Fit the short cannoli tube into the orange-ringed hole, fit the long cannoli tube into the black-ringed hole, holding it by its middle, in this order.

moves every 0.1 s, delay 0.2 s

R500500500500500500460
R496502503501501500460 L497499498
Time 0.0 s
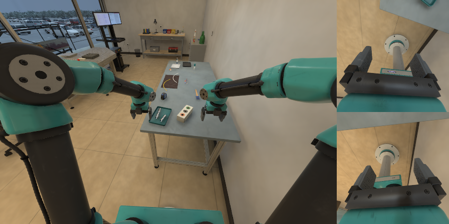C541 R562612364500600500600500497094 L459625377500600499600500496094

R490505507502502500460 L493498495
R481511514503503499460 L484496490
R471517522505504498466 L476493485
R463521527507506498500 L471492481
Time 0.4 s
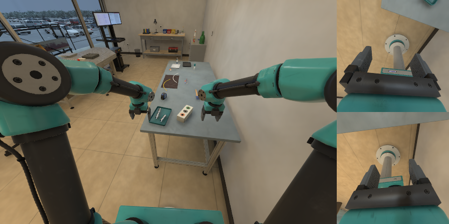C541 R559613366500600502600500494067 L457624376500600499600500496094

R460523529508507498500 L470492480
R458524530509507498500 L474493484
R458524531509506498500 L483495489
R459524531508506498500 L491497494
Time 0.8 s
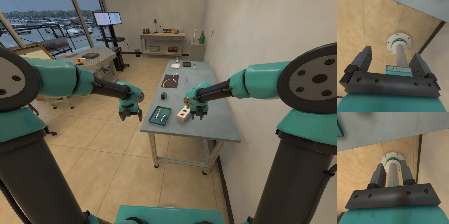C541 R543623378505599512599497485038 L444621367500600499600500496094

R458524530508507498500 L496499497
R459523530509507499500
R459523530509507499500
R459523531508507498500
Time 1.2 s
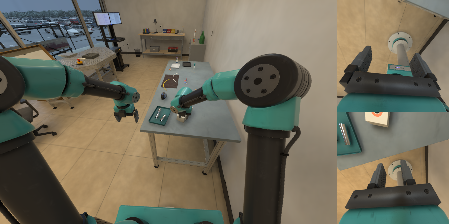C541 R525633391510597523597496475038 L441619365500600499600500496094

R458523531508506498500
R459524531509506498500
R459523530509507498500
R460523529508507498500
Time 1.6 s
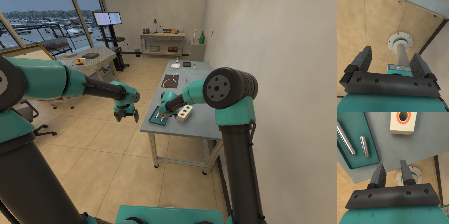C541 R507643404515593533594497465038 L441619365500600499600500496094

R461522529508506498500
R468518524507505498500
R479512517505503499500
R489506509503502500500
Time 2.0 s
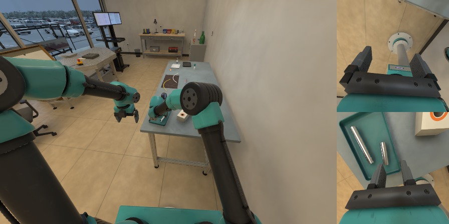C541 R490652417522588542590499456038 L441620365500600499600500496094

R496502504
hold
hold
hold
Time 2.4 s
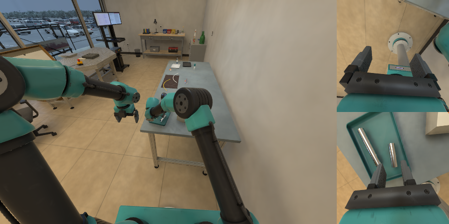C541 R486655420523587544588500453038 L441620365500600499600500496094

R500506501
R500514502
R500523502
R501527502
R501526501
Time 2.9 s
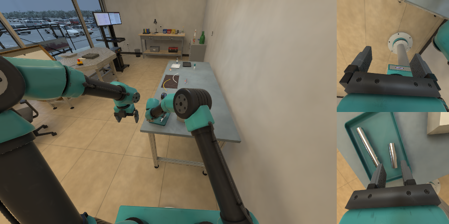C541 R486658421523587544588500453038 L441620365500600499600500496094

R500521501
R500513500
R500508500
hold
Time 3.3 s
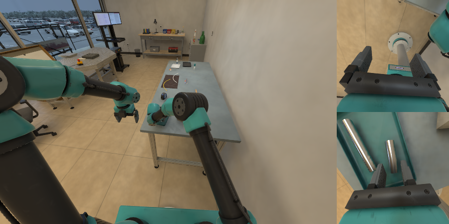C541 R486668421523587544588500453038 L441620365500600499600500496094

hold
R500500500500500500462
R500500500
hold
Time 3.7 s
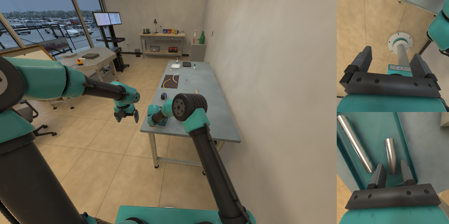C541 R486670421523587544588500453038 L441620365500600499600500496094

hold
hold
hold
hold
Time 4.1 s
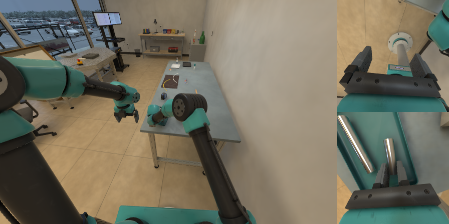C541 R486670421523587544588500453021 L441620365500600499600500496094

hold
R500493500499501501500
R501485500497502503500
R503477500495504507500
R507473500492505510500
R512474501490506511500
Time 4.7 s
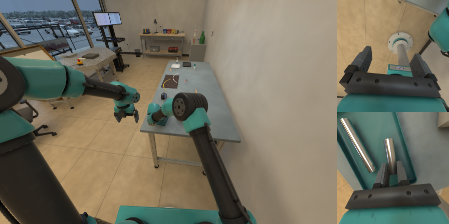C541 R487667421522588542588501452021 L441620365500600499600500496094

R515479502490507512500
R517481502489507513500
R518481502489507513500
R518482502489507513500
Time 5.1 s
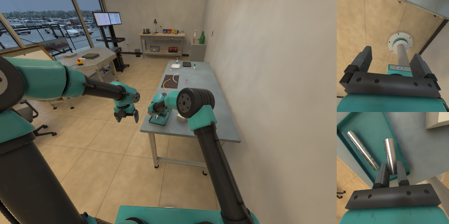C541 R491657421510595529582508444021 L441620365500600499600500496094

R518482502489506513500
R519483503489506514500
R520485503489507514500
R520487503489507513500
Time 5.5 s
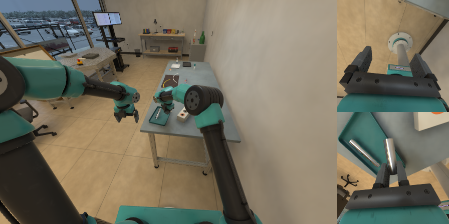C541 R499649422492599512574514435021 L441620365500600499600500496094

R521486503489507513500
R521487503489506513500
R523488504489506513500
R524491504488507513500
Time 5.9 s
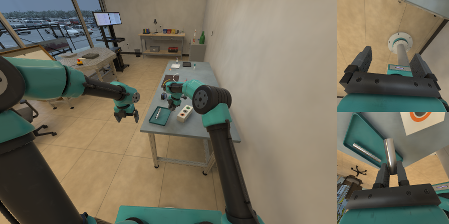C541 R508642423472596498564517425021 L441620365500600499600500496094

R524492504488507514500
R523493504489507514500
R524494504489507513500
R525497505489506513500
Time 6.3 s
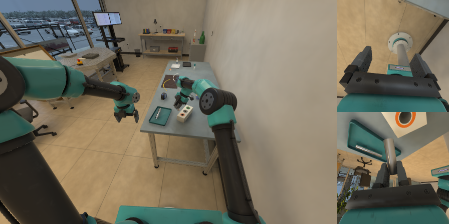C541 R518638425453587486553515416021 L441620365500600499600500496094

R525499505489506514500
R525501504489507514500
R523502504489507513500
R519505504490506513500
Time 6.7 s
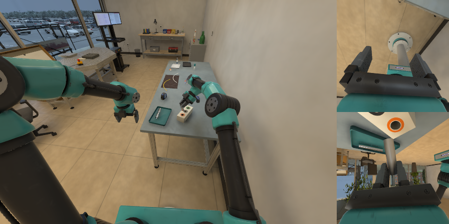C541 R529636427435573478541510410021 L441620365500600499600500496094

R515508503491506512500
R508508501493504509500
R501506500495503505500
R499504500497502503500
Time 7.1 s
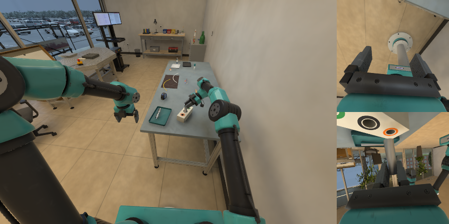C541 R537638428420555476531503405021 L441620365500600499600500496094

R500501500
hold
hold
hold
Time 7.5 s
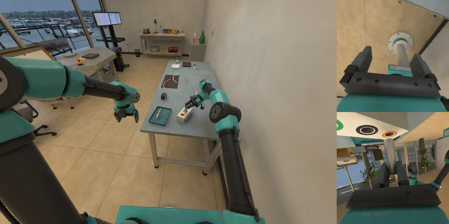C541 R537640428417550475528500404021 L441620365500600499600500496094

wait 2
R497501499
R494503497
R489504496
R487505495
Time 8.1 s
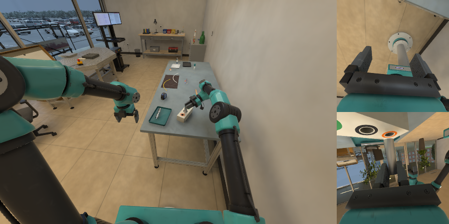C541 R536640428417550475528500404021 L441620365500600499600500496094

R489507496
R493507497
R496505498
R498503499
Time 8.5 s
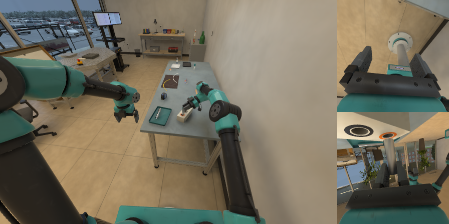C541 R532643426417550475528500404021 L441620365500600499600500496094

hold
hold
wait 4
R500502500
R500504501
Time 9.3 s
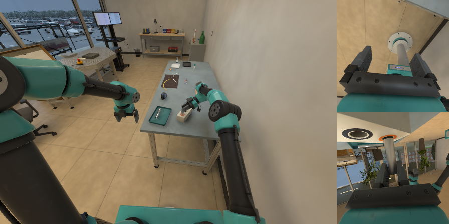C541 R531644426417550475528500404021 L441620365500600499600500496094

R501506501
R501510500
R500515500
R500518500
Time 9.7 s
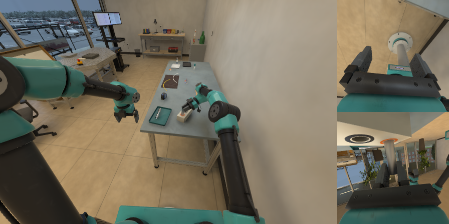C541 R531646426417550475528500404021 L441620365500600499600500496094

R500518500
R500515500
R500511500
R500507500
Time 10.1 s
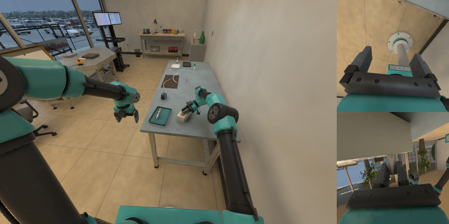C541 R531654426417550475528500404021 L441620365500600499600500496094

R500505500
hold
hold
R500501500500500499517
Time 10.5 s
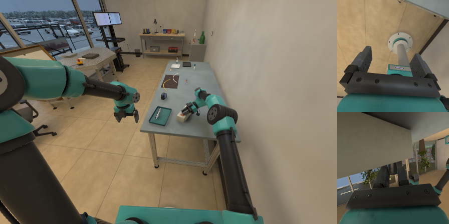C541 R531656426417549475528500404021 L441620365500600499600500496094

hold
R500500500
hold
hold
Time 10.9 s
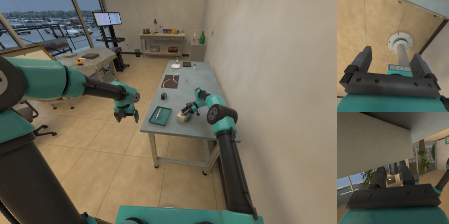C541 R531656426417550475528500404038 L441620365500600499600500496094

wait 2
R506496502501499499500
R512490504502498498500
R514484506504497496500
R510480507507495494500
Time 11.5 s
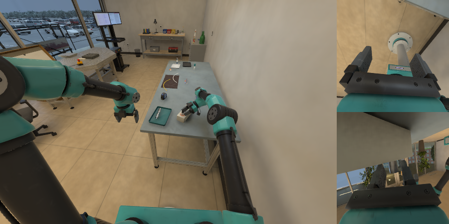C541 R533655427418551475529500404038 L441620365500600499600500496094

R499479506510492492500
R488480505511491490500
R481481504511491489500
R479482504512490489500
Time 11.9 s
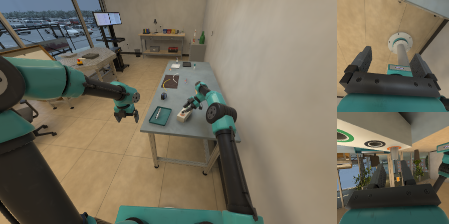C541 R535646429426562475538508408038 L441620365500600499600500496094

R476483505512490489500
R476485505512491489500
R475488505512491489500
R473490505512490488500
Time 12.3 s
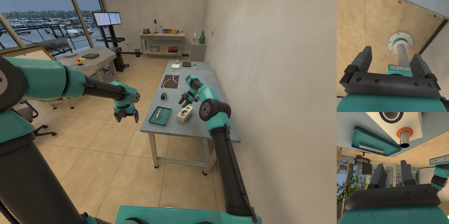C541 R525639431441577477553516417038 L441620365500600499600500496094

R472494506512490488500
R472495506512490489500
R472499506512491489500
R472502506512491489500
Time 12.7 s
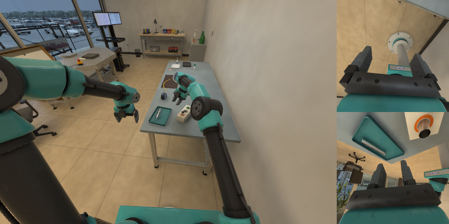C541 R514635434458590485568520429038 L441620365500600499600500496094

R472506506512490489500
R472510507513490489500
R473512507512491489500
R474514506512490489500
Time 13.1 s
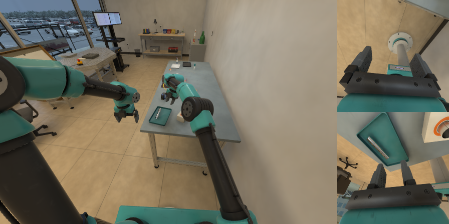C541 R501636436475597497580519444038 L441620365500600499600500496094

R475517506512490489500
R478518506513491489500
R478520506513491489500
R479521505512490489500
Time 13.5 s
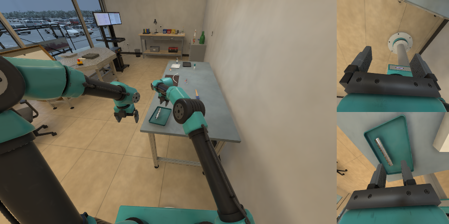C541 R490643439491599513590514459038 L441620365500600499600500496094

R480521505511491489500
R481519505511492490500
R486514504508494493500
R491509502505496496500
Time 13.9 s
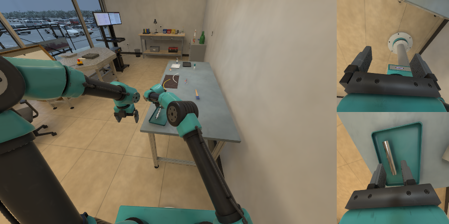C541 R481651442504595530596504474038 L441620365500600499600500496094

R496504501503498498500
hold
R500500500
hold
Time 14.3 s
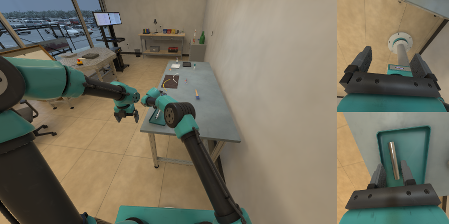C541 R478655443508593536598500479038 L441620365500600499600500496094

hold
R501507500
R501515499
R501523499
R500528499
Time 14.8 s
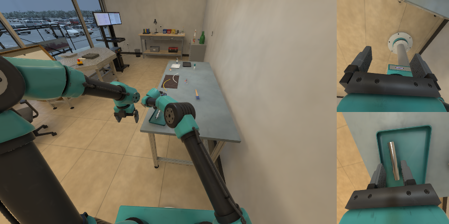C541 R478657442508593537598500479038 L441620365500600499600500496094

R500528499
R500521499
R500514500
R500508500
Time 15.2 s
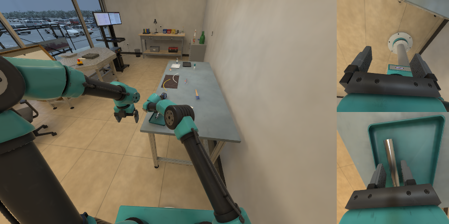C541 R478668442508593537598500479038 L441620365500600499600500496094

R500503500
hold
hold
R500500500500500500462
hold
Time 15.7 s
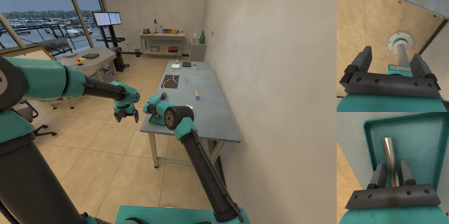C541 R478671442508593537598500479038 L441620365500600499600500496094

hold
hold
hold
hold
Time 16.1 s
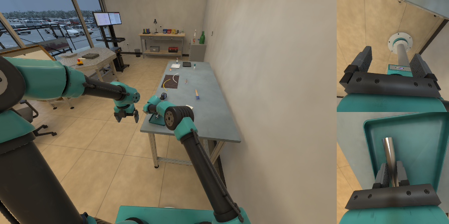C541 R478671442508593536598500479021 L441620365500600499600500496094

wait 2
R500492500499501502500
R501484500498503504500
R505476499496506507500
R509475498494508509500
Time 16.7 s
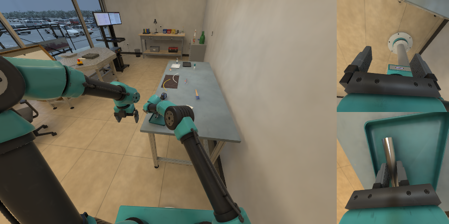C541 R478669442506593536597502478021 L441620365500600499600500496094

R514475498492510511500
R517480497491511513500
R520482497492511514500
R520484497492511513500
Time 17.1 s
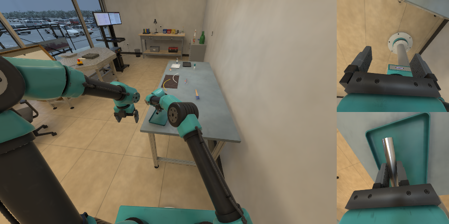C541 R483659441496596526593513464021 L441620365500600499600500496094

R520483497491511513500
R519483497491511513500
R522484498491511513500 L500500500
R522486498491511513500
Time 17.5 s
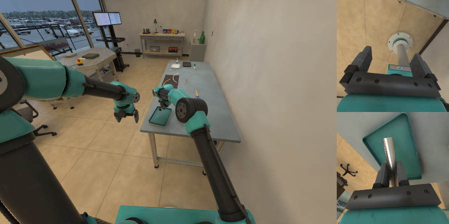C541 R491651440480597516581525448021 L441620365500600499600500496094

R523486498491512513500
R523487497492512514500
R523488497492511514500
R523487498491511513500
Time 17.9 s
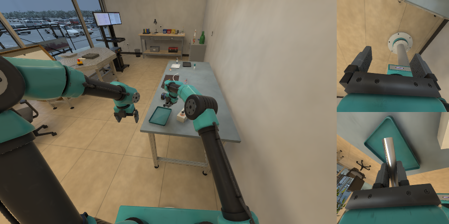C541 R501645439463593509565532431021 L441620365500600499600500496094

R523488498491511513500
R524490498492511513500
R525492498492511513500
R526493498491511514500
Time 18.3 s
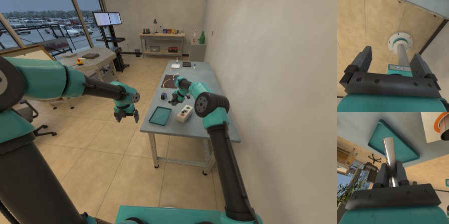C541 R511640438446584505545534417021 L441620365500600499600500496094

R525494498491511514500
R525495499492511513500
R526495498492511513500
R527496498491511513500
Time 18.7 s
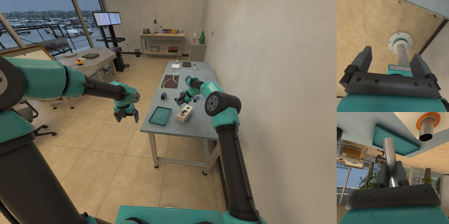C541 R522637437431572505524529407021 L441620365500600499600500496094

R526498499491511513500
R526500499492511514500
R527502499492512514500
R526503499492512513500
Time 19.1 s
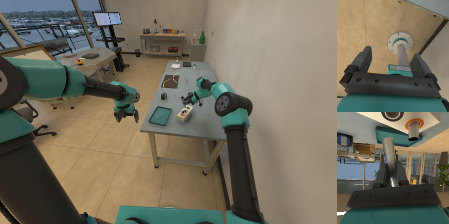C541 R533636436420559509503519402021 L441620365500600499600500496094

R522504500492511513500
R517506500492510512500
R508508501495507509500
R502507501497505506500
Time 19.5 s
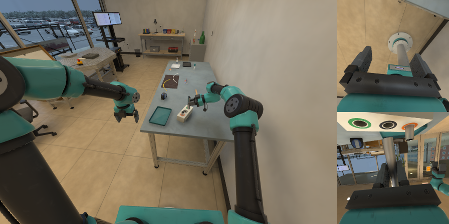C541 R544637436412543518483506402021 L441620365500600499600500496094

R499504501
hold
hold
hold
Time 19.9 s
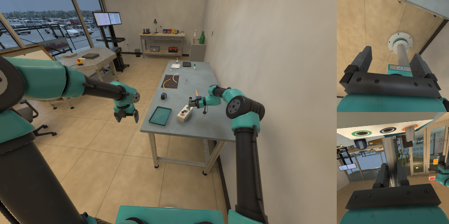C541 R545639436410537522477500403021 L441620365500600499600500496094

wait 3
R497501500
R493503501
R488505502
R486506503
R487507502
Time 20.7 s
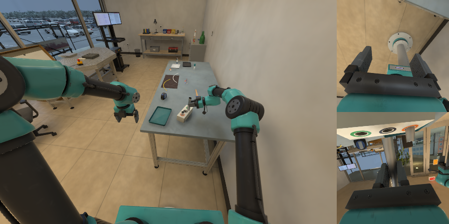C541 R543640436410538522477500403021 L441620365500600499600500496094

R491507501
R496505501
R499503500
hold
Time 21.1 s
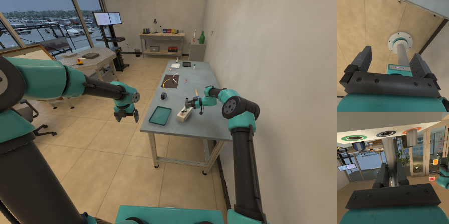C541 R538643437410538522477500403021 L441620365500600499600500496094

hold
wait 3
R500501501
hold
R501503501
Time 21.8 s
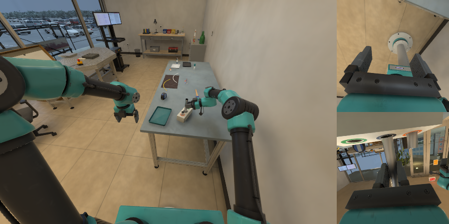C541 R538644437410538522477500403021 L441620365500600499600500496094

R501505500
R500510500
R500515500
R500518500
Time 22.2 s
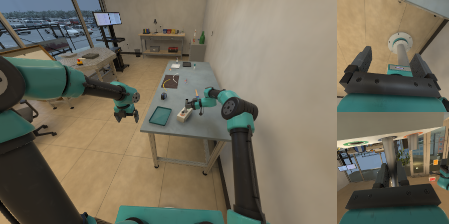C541 R538645438410537522477500403021 L441620365500600499600500496094

R500518500
R500515500
R500512500
R500509500
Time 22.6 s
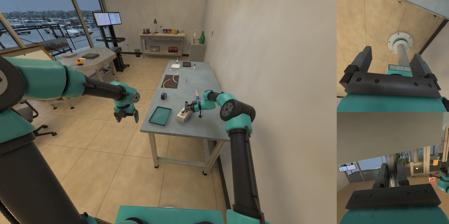C541 R538652438410537522477500403021 L441620365500600499600500496094

R500505500
hold
hold
R500501500499500500517
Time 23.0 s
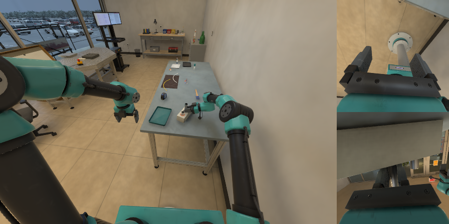C541 R538656438410537522477500403021 L441620365500600499600500496094

hold
hold
R500500500
R503499499
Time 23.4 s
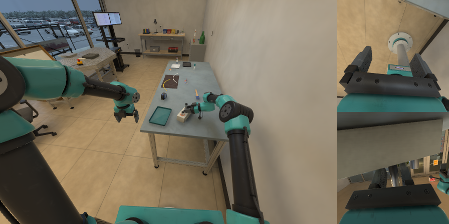C541 R538656438410537521477500403037 L441620365500600499600500496094

R508496498
R515491497
R520486496
R523480495
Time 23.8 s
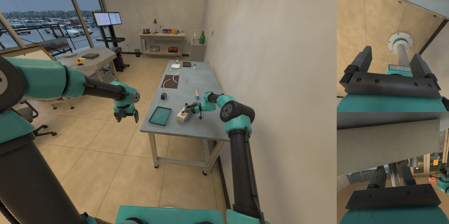C541 R540654437410537521477500403038 L441620365500600499600500496094

R525474494
R525471494
R523470494
R517476496
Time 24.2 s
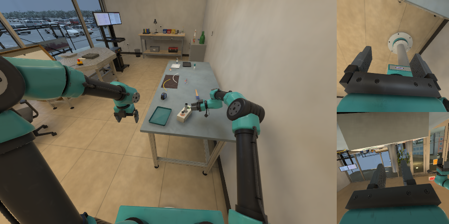C541 R551645435410537521477500403038 L441620365500600499600500496094

R511484498
R505493499
hold
hold
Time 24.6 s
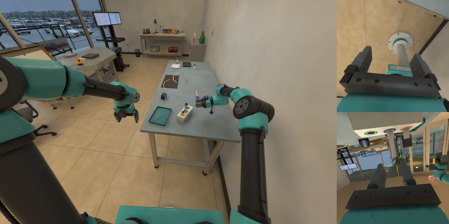C541 R557636433410537521477500403038 L441620365500600499600500496094

hold
hold
hold
hold
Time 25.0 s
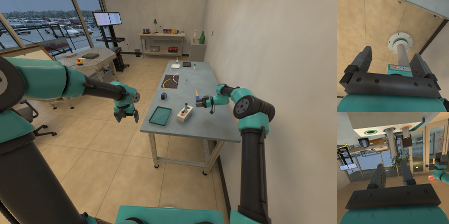C541 R557636433410537521477500403038 L441620365500600499600500496094

hold
hold
hold
hold
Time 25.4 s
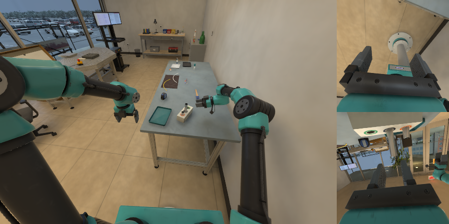C541 R557636433410537521477500403038 L441620365500600499600500496094

done
